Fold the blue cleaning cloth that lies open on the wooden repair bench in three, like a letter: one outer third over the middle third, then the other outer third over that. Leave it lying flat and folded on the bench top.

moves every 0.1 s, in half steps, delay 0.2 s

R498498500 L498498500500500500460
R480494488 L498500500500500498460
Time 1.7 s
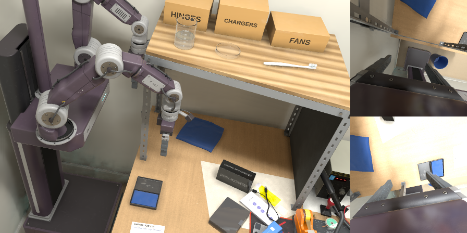C543 R523774503500600500484500401110e469674497 L488753580500600500484500401110e433653583

R450488471 L500502500501500496460
R424480456 L498502500499498496460
R409474452 L498502500499498496460
R402472457 L498504500499498494460
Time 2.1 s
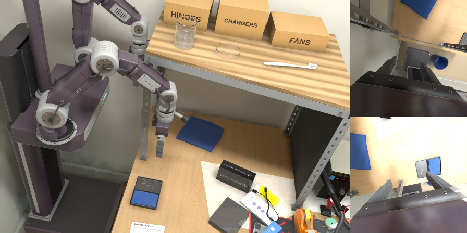C543 R517772499500600500484500401110e465670495 L489754580501600500484500401070e433653583

R399474462 L500504498499498494500
R396472470 L500504500499498494500
R394472479 L502504500
R392470491 L502504500499500494500
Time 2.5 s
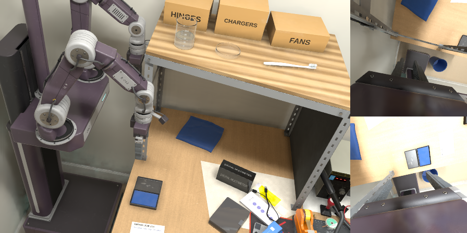C543 R497767491501600500484501401110e449660491 L489754580505600499486500401030e431654584

R392470500 L502504500499498494500
R405474508 L500504500501498494500
R425480513 L500504500501500496500
R454486510
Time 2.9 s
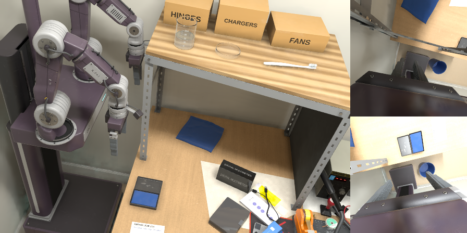C543 R474761489501600500484500401110e427654491 L489756580509600499487500401030e430654584

hold
hold
R502500500
hold
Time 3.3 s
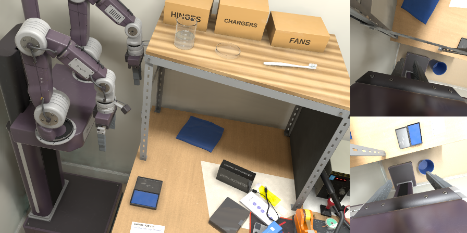C543 R466759491501600500484500401110e414654491 L489756580510599499487500401030e429654584

L500500500
R500506500e500506500 L500506500e498506500
R500516500e500518500 L500516500e498518500
R500528500e498530500 L500528500e498530500
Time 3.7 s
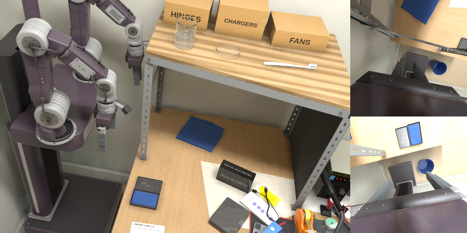C543 R466759491500600500484500401110e415654491 L489756580510599499487500401030e429654584

R500538500e498538500 L500538500e498538500
R500548500e504542501 L500546500e502542500
R500552500e508542499 L500552500e506542499
R500550500e506542499 L502550500e506542499
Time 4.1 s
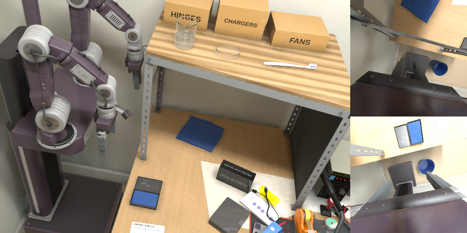C543 R466766491500600500484500401110e415659491 L489763580510599499487500401030e429659584

R500544500e500542500 L502546498e500542500
R500542500e498544500 L500542498e498544500
R500542498e498544500 L498542500e496544499
R500542498e500544500 L500542500e498544500
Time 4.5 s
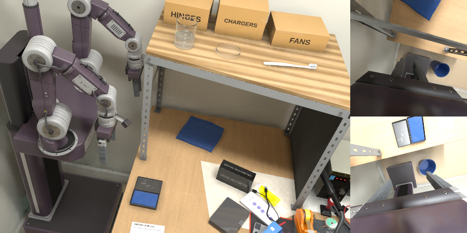C543 R466776491500600500484500401110e416668491 L489774580510599499487500401030e431668584

R500542500e500544500 L500544500e498544500
R500544500e500544500 L500544500e498544500
R500544500e500544500 L500542500e498544500
R500542500e500544500 L500542500e498544500
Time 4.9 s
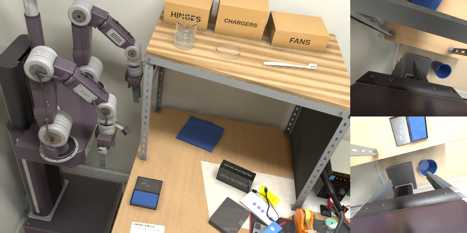C543 R466786491500600500484500401110e416678491 L489783580510599499487500401030e430678584

R500540500e498544500 L500540500e498544500
R500542500e498544500 L500542500e498544500
R500544500e500544500 L502544500e500544500
R500544500e500544500 L500544500e500544500
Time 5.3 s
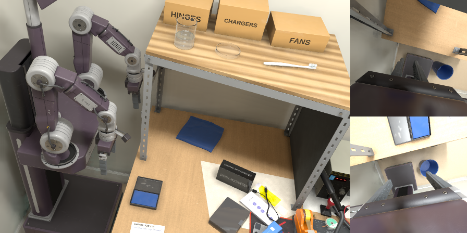C543 R466795491500600500484500401110e416687491 L489792580510599499487500401030e430687584

R500542500e500544500 L500542500e498544500
R500538500e496544499 L500538500e496544501
R500530500e490544500 L500530500e490544500
R502518500e492530501 L500518500e492530501
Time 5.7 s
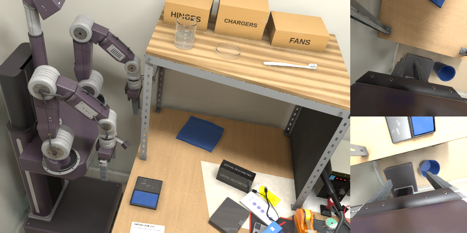C543 R466804491500600500484500401110e416696491 L489802580510599499487500401030e430696584

hold
R500502500
hold
hold
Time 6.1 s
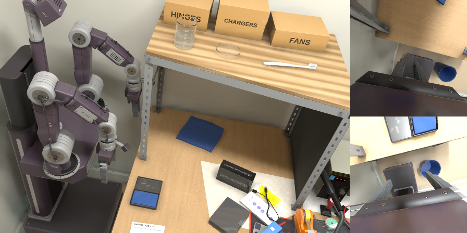C543 R466807491500600500484500401110e415703491 L489805580510599499487500401030e429703584

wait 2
R500506500
R500512500e500512500 Le490514500
R500520500e498524500 Le484524501
R500526498e498532500 L500498498e480532501
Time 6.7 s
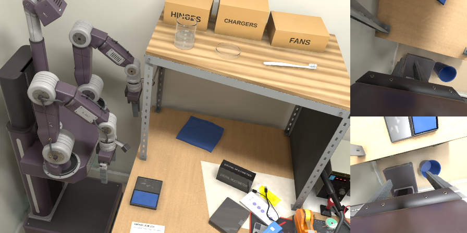C543 R466808491500600500484500401110e415702491 L489805580510599499487500401030e429702584

R500532498e500534500 Le482536501
R502536500e500538500 Le482540501
R502538500e500540500 L502500500e482542501
R500540500e498540500 Le484542501
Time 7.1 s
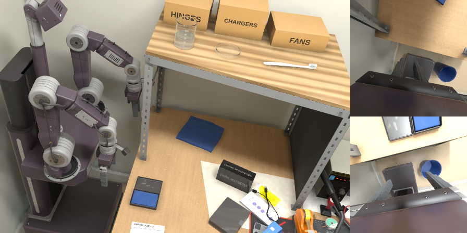C543 R466814491500600500484500401110e415708491 L489805580510599499487500401030e425709584

R500538500e498538500 Le486540500
R500534500e498534500 Le488536500
R500528500e500528500 L500502500e492530501
R500522500e500522500 Le494524499
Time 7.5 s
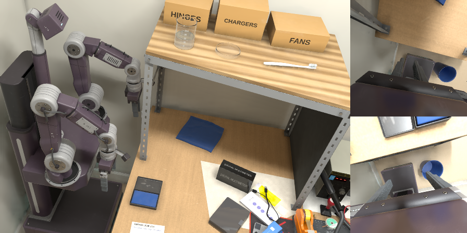C543 R466822491500600500484500401110e415717491 L489805580510599499487500401030e422718584

R500516500e500516500
hold
hold
hold
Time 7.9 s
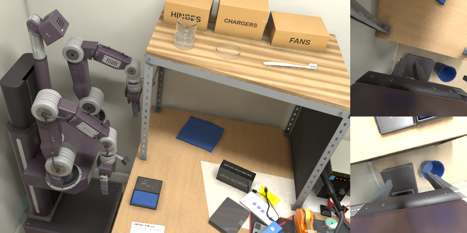C543 R466827491500600500484500401110e415722491 L489805580510599499487500401030e420723584

hold
L527504495498500487540
L554508491496500477500
L571508488495502469500
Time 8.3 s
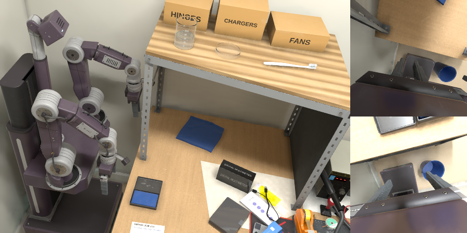C543 R466827491500600500484500401110e415722491 L490805580511599499487500401030e420723584

L579506487494502464500
L584502486494504464500
L586498486494504464500
L588496485494504462500
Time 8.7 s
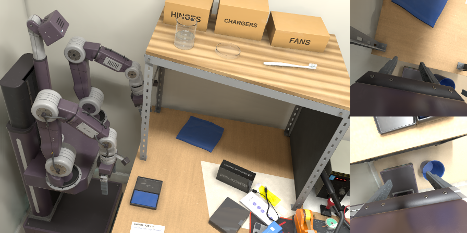C543 R466827491500600500484500401110e415722491 L505807577532594495486499401070e422723584

L590494483494504462500
L593492482492506462500
L591490481492506464500
L571492488495504471500
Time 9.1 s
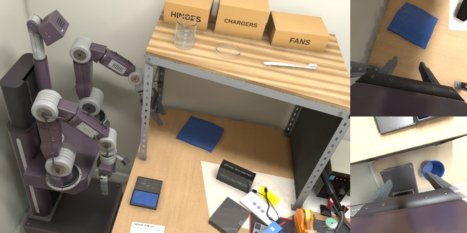C543 R466827491500600500484500401110e415722491 L523806574554583489482499402070e428722584

L548496492498502479500
L536496494497502483500
L530496491496502485500
L527496495498502486500
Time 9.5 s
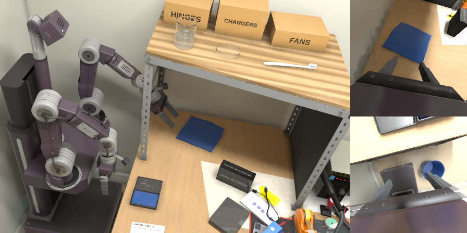C543 R466827491500600500484500401110e415722491 L537805571568572485479499402070e437722583

L527496495498504487500
L538496492496504485500
L559500488495506481500
L578504485494506477500
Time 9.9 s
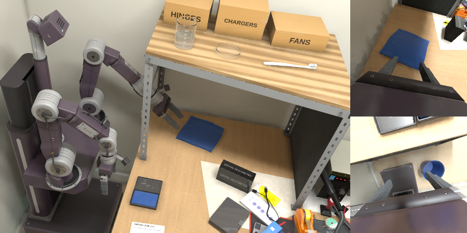C543 R466827491500600500484500401110e415722491 L543805570574565482477499403070e441722583

L590512485494508477500
L592518486495510481500
L577520487497510483500
L559518490495506485500
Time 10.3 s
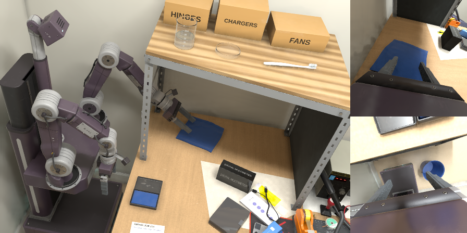C543 R466827491500600500484500401110e415722491 L560807566581553475471499404070e457726583

L532510493496504489500
hold
hold
L498498500
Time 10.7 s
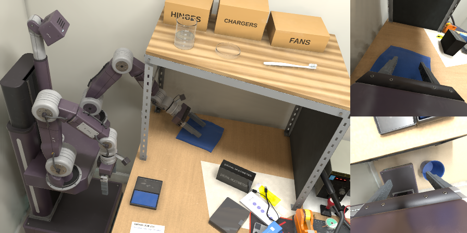C543 R466827491500600500484500401110e415722491 L570811565584546471467499406070e471732584

hold
L500500500
hold
R500504500 L500498498
R500508500e500510500 Le494506499
R498514500e498516500 Le488510500
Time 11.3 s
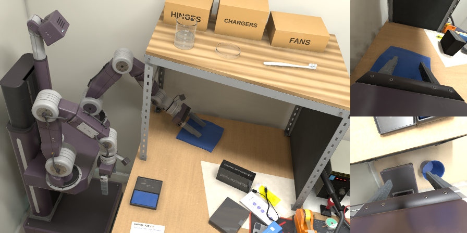C543 R466827491500600500484500401110e415722491 L570811565584545470467499406070e471732584

R498516500e496522499 L498496500e484512499
R498520500e498524500 Le482514499
R500526500e500528500 Le482518499
R500532500e500532500 Le480522501
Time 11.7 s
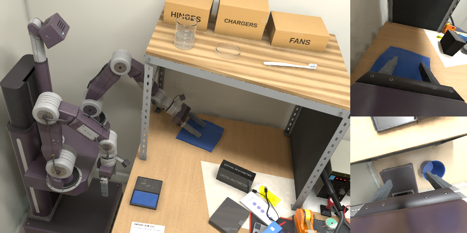C543 R466831491500600500484500401110e415725491 L570811564584545470467499406070e469734584

R500534500e500536500 Le478524500
R498536500e498538500 Le476528500
R500538500e498540500 Le476530500
R500542500e500542500 Le476532500
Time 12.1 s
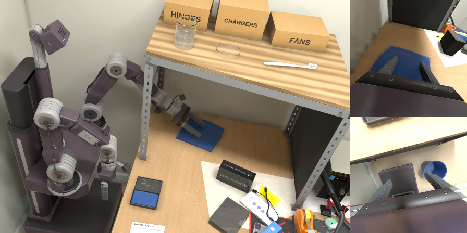C543 R466838491500600500484500401110e415731491 L570811564584545470467499406070e465738584

R500544500e500542500 Le476534500
R498544500e500542500 L500498500e478534500
R498544500e500542500 Le480534501
R500544500e502542500 Le482536499
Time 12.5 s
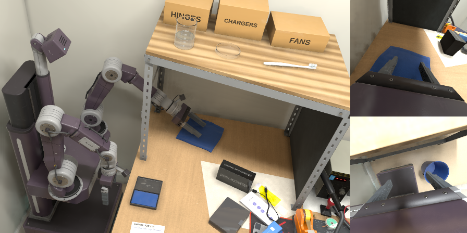C543 R466847491500600500484500401110e415740491 L570811564584545470467499406070e460745584

R500544500e502542500 Le482536499
R500542500e500542500 Le484536499
R500540500e498542500 Le484538499
R500538500e496544499 Le486538500
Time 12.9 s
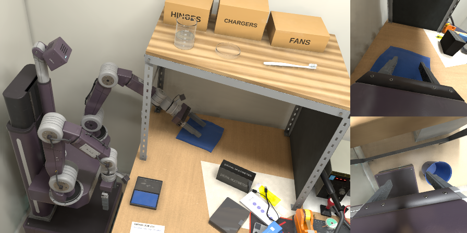C543 R466857491500600500484500401110e416749491 L570810564584545470467500406070e455752584

R500534500e494544501 Le486540500
R498530500e494538499 L500500500e490534500
R498528500e498530500 Le492528501
R500524500e502524500 Le494522499
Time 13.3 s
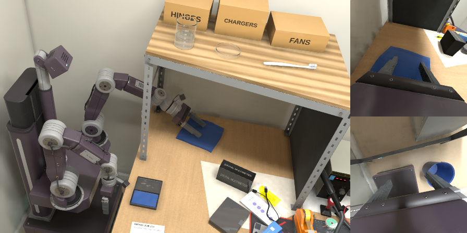C543 R466864491500600500484500401110e415758491 L570810564584545470467500406070e452761584

R500520500e502520500 Le494518499
R500516500e500516500
R500510500e500510500
R500504500
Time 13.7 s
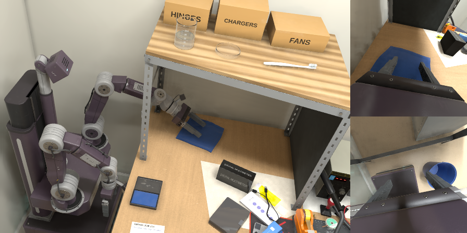C543 R466869491500600500484500401110e415764491 L570811565584545470467500406070e451766584

hold
hold
L500500502503492507500
L501500506504484513500
L501502506504484513500
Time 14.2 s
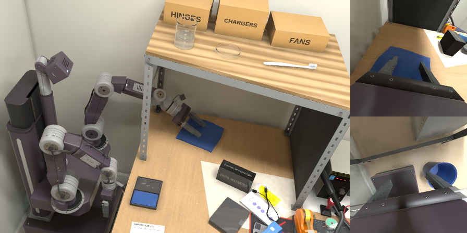C543 R466870491500600500484500401110e415765491 L570811565584545470467499406070e451767584

L501506508504488511500
L501506506
hold
L500500500500498500500
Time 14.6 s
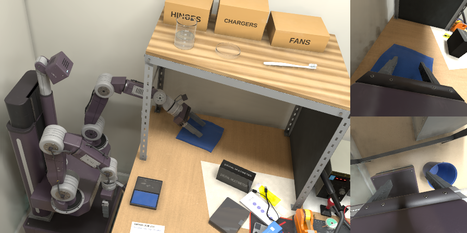C543 R466870491500600500484500401110e415765491 L570811566582553480476500403070e451767582

hold
hold
L498504500
L498508502500502500500
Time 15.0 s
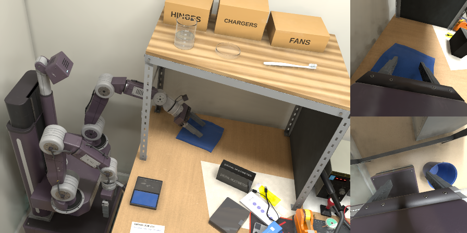C543 R466870491500600500484500401110e415765491 L571812566582554482478500402070e452767582

L500512500
L500516500
hold
hold
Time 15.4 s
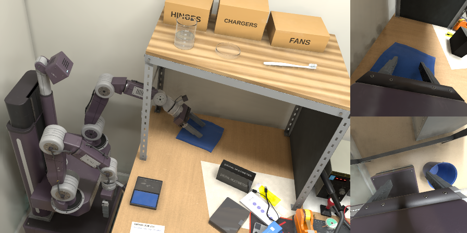C543 R466870491500600500484500401110e415765491 L571813566582554481477500403070e452767582

hold
L500504500
L498506500
hold
hold
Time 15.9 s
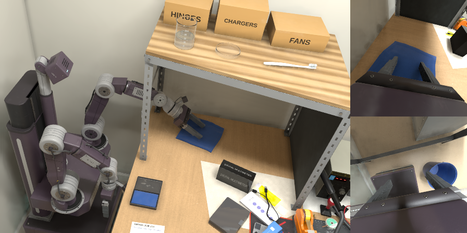C543 R466870491500600500484500401110e415765491 L571815566582554481477500403070e452767582

L490508486501492504500
L481510470501484506500
L477508459499480504500
L479508460500478502500
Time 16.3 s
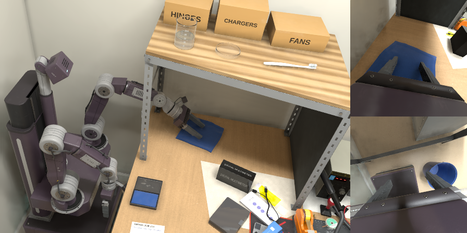C543 R466870491500600500484500401110e415765491 L570815565582554483479500402070e451767582

R500500500 L481508460500478502500
L482508464500480502500
L488506476500486502500
hold
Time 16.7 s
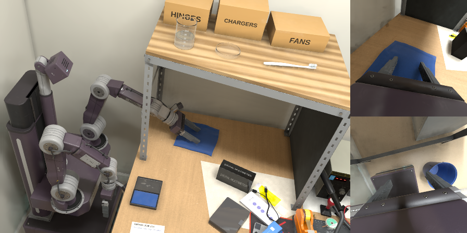C543 R466870491500600500484500401110e415765491 L565815558584554495495500400070e449767579

hold
hold
L500494500
L501482504500502502490
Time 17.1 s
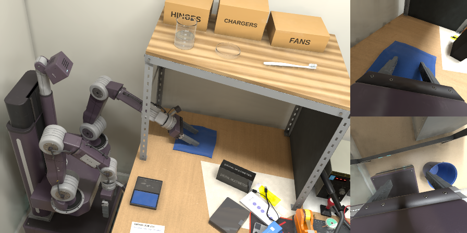C543 R466870491500600500484500401110e415765491 L564815555584554501501500400070e449767577

L505478527500504502490
L507482554500508500465
L510490573500512500500
L511496579500512500500
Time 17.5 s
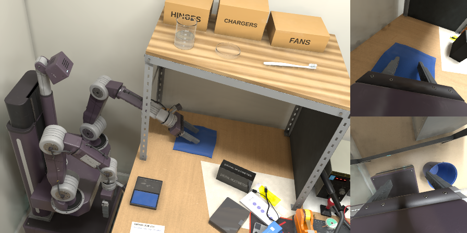C543 R466870491500600500484500401110e415765491 L564812557583555499499500400060e448767578

L510500571500510500500
L509500554502508498500
L505500529
L501500508500502500500
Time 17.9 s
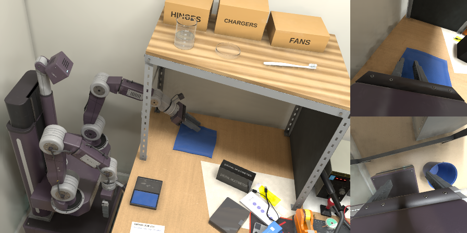C543 R466870491500600500484500401110e415765491 L566811572583556492491499400030e447766582

L498500500
hold
hold
L499510508502492498500
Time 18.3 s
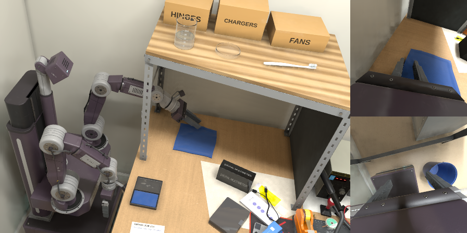C543 R466870491500600500484500401110e415765491 L567811576583555490489500401030e448766583

L500518510502488498500
L499516506500492498500
L500514502
hold
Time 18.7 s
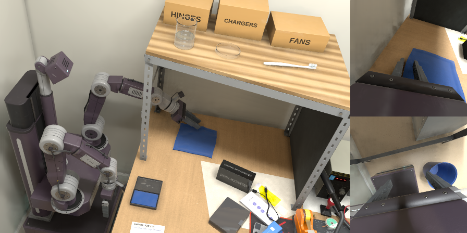C543 R466870491500600500484500401110e415765491 L567813577583555495493501400030e447766583

hold
L500506500
hold
hold
hold
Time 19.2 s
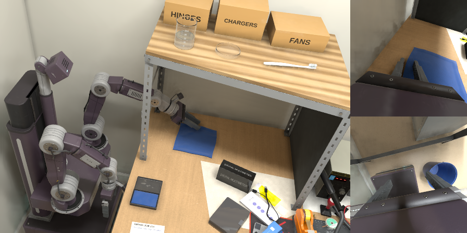C543 R466870491500600500484500401110e415765491 L567815577584554496495500400030e447766583

L500506500500500502493
L498506498
L499506494502500502485
L499506492
L500506490500500502494
L500506490
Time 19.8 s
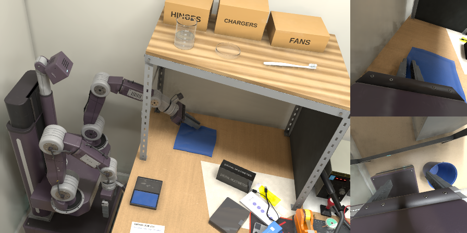C543 R466870491500600500484500401110e415765491 L567815577584554496495500400014e447766583

L500506490500500502495
L500506490
L499506492
hold
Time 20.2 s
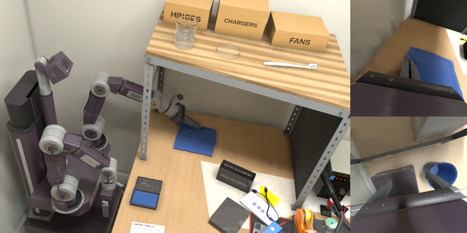C543 R466870491500600500484500401110e415765491 L567815575584554496495500400003e447766582

hold
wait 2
L497490493500502498500
L496472487501502494500
L494458479500500490500
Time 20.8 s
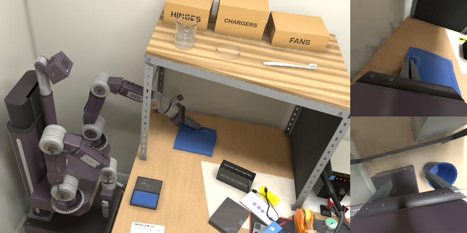C543 R466870491500600500484500401110e415765491 L567815574584554496495500400003e447766582

L493458470500498490500
L490470462499496492500
L489482456501496494500
L488498453500496498500
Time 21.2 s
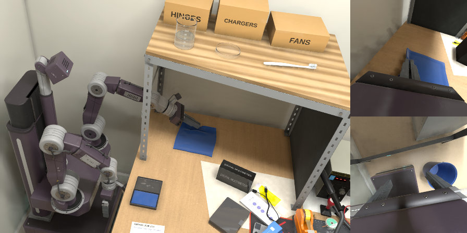C543 R466870491500600500484500401110e415765491 L566808570587549496495500400003e444766582

L489512456499496504500
L492524466499496508500
L496528475501498508500
L498518487
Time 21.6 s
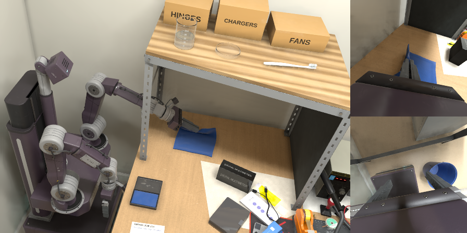C543 R466870491500600500484500401110e415765491 L563807560588548499498501400003e443766580

L499506496500500502500
hold
hold
hold
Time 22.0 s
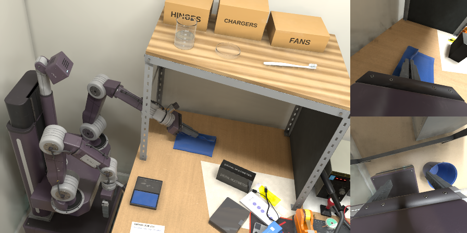C543 R466870491500600500484500401110e415765491 L563811557586551499499501400003e445766579

L498498498500498500500
L497498495500498500521
L499498496
hold
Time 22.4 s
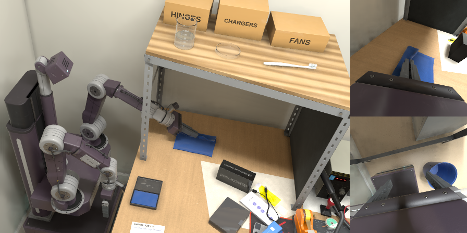C543 R466870491500600500484500401110e415765491 L563811557586551500500500400003e445766579

hold
L498498498
L496498487
L492498474500502500506
L492496466
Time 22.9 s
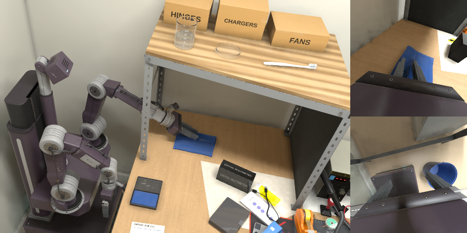C543 R466870491500600500484500401110e415765491 L563811556586551500500500400024e445766579

L490490464500504498500
L491490460500510500500
L491494456500516502500
L491502450499522504500
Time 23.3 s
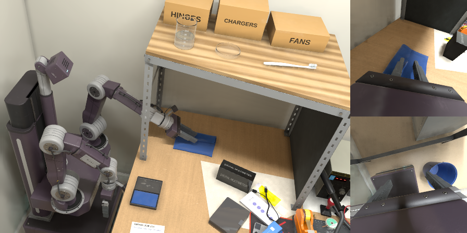C543 R466870491500600500484500401110e415765491 L561810550586551499498501400030e446766578

L489506447499524506500
L492508454499520506500
L494508466501516504500
L495506481
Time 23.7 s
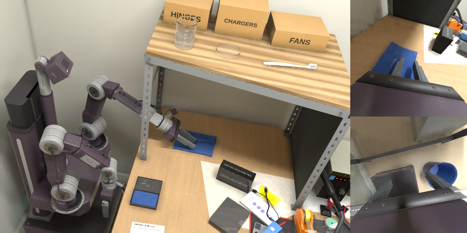C543 R466870491500600500484500401110e415765491 L559810539584553487485500401030e446766577

hold
hold
hold
L504510503498502500500
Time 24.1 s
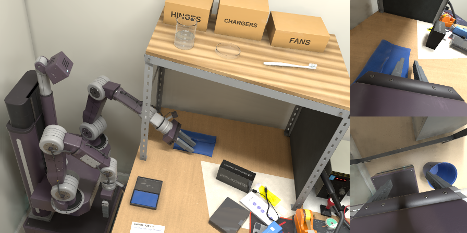C543 R466870491500600500484500401110e415765491 L558811535582555482478501403030e447766577

L505520505
L505522505
L502516500
L500510500
L498506500500500502500
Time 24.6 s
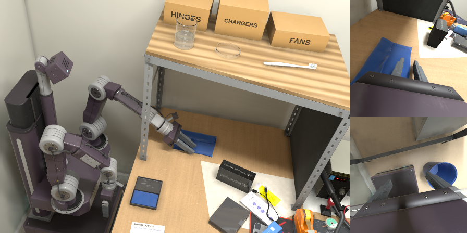C543 R466870491500600500484500401110e415765491 L559814535582554480477500403030e447767577

hold
L500506500
hold
L500506500500500502492
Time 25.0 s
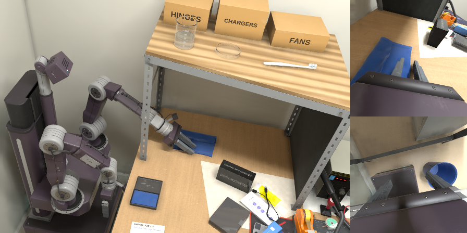C543 R466870491500600500484500401110e415765491 L559815535582554480477500403030e447767577

L501506504
L501506506500500502485
L502506511
L502506511500498502479
L502506513
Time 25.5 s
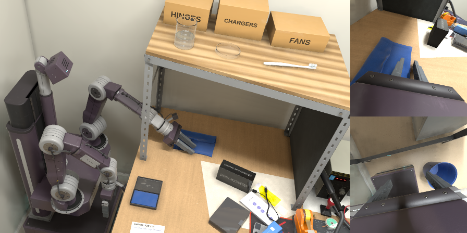C543 R466870491500600500484500401110e415765491 L559815536582554480476500403030e447767577

L502506511500500502492
L503506509
L503506507500500502495
L501506506
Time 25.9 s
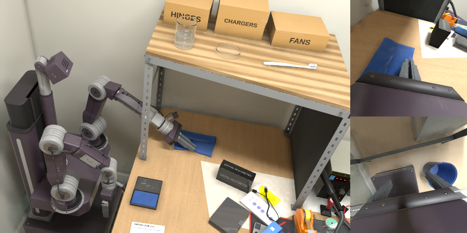C543 R466870491500600500484500401110e415765491 L559815538582554480477500403005e447766577

hold
hold
hold
L503488509500498498500
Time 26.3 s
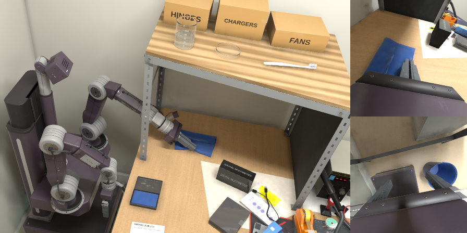C543 R466870491500600500484500401110e415765491 L560815538582554480476499403003e447766578

L504472515501496494500
L504460525500496490500
L506458536498498487500
L508468546498498489500
L511480555499496494500
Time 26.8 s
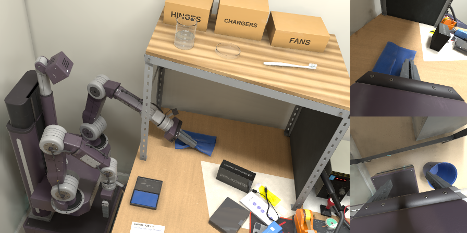C543 R466870491500600500484500401110e415765491 L560810541584551481478500402003e445766579

L510494557500496500500
L511508555
L511518544501498506500
L507524532503498509500
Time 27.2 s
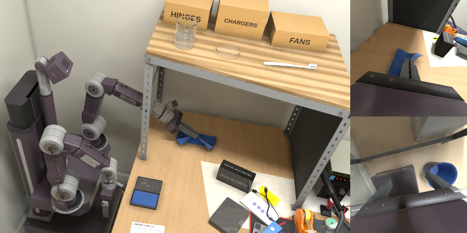C543 R466870491500600500484500401110e415765491 L562806552587547482479500402003e443766581

L503518517
hold
L500500502500498500500
hold
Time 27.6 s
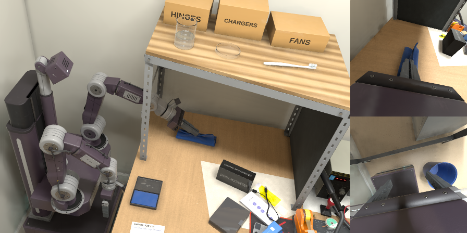C543 R466870491500600500484500401110e415765491 L564810558585550483480500402003e444766581

hold
hold
hold
hold
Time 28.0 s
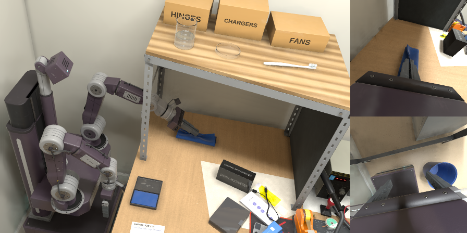C543 R466870491500600500484500401110e415765491 L564810559585551484481500402003e444766581

L500498500500500500521
hold
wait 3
L496498510
L494494525498498498500
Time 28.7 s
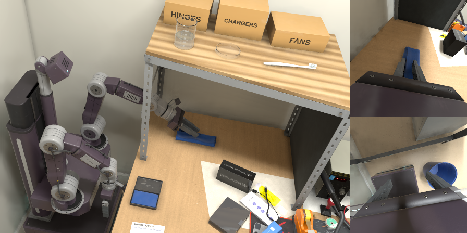C543 R466870491500600500484500401110e415765491 L564810559585551484481500402024e444766581

L478492535498494498500
L457494535500492498500
L436494531500494500500
L422494529499494504521
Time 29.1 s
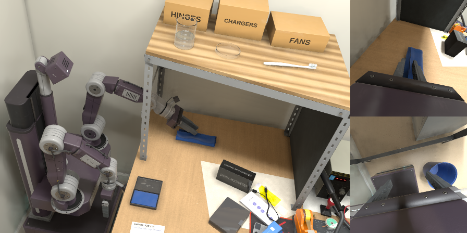C543 R466870491500600500484500401110e415765491 L562809563586550485483500401024e441765582

L422494519502496511500
L432490504503500519537
L438488495505504527500
L433486490504506533500
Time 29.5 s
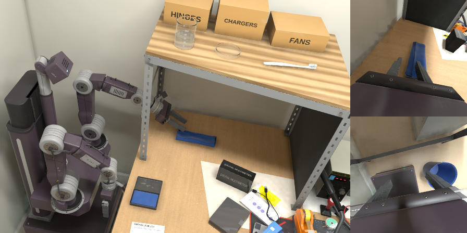C543 R466870491500600500484500401110e415765491 L547808568585551488487500401045e426765584

L427484489506506534500
L425482489506508534500
L422482493506508534500
L420482494506508534500
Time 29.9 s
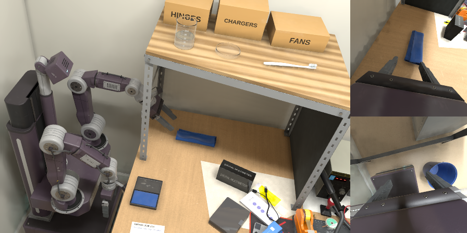C543 R466870491500600500484500401110e415765491 L532805567572568488483500401070e421766586

L428482496505508529500
L443484498506508525500
L464488500503506517500
L484496499503502509500
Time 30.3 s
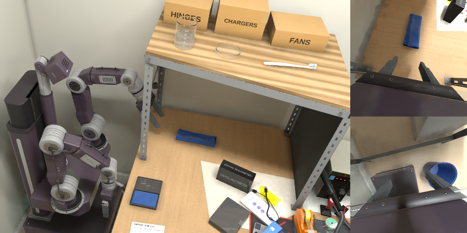C543 R466870491500600500484500401110e415765491 L516801566555582487478500403070e420766586

hold
hold
hold
hold
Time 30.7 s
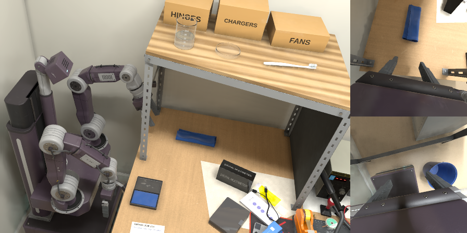C543 R466870491500600500484500401110e415765491 L511800565549586488475500403070e421766586

hold
hold
hold
hold
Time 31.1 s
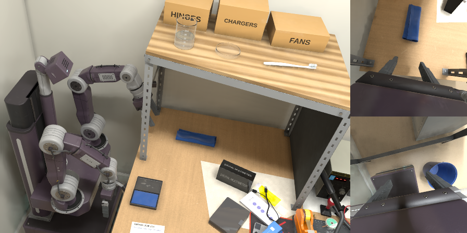C543 R466870491500600500484500401110e415765491 L512800565549586488475500403070e422766586

hold
hold
hold
hold
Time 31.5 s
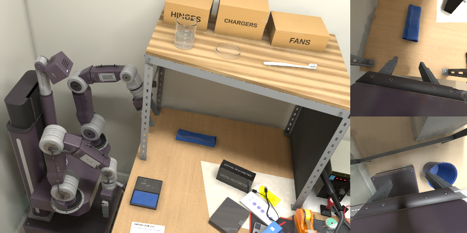C543 R466870491500600500484500401110e415765491 L512800565549587488475500403070e422766586

done
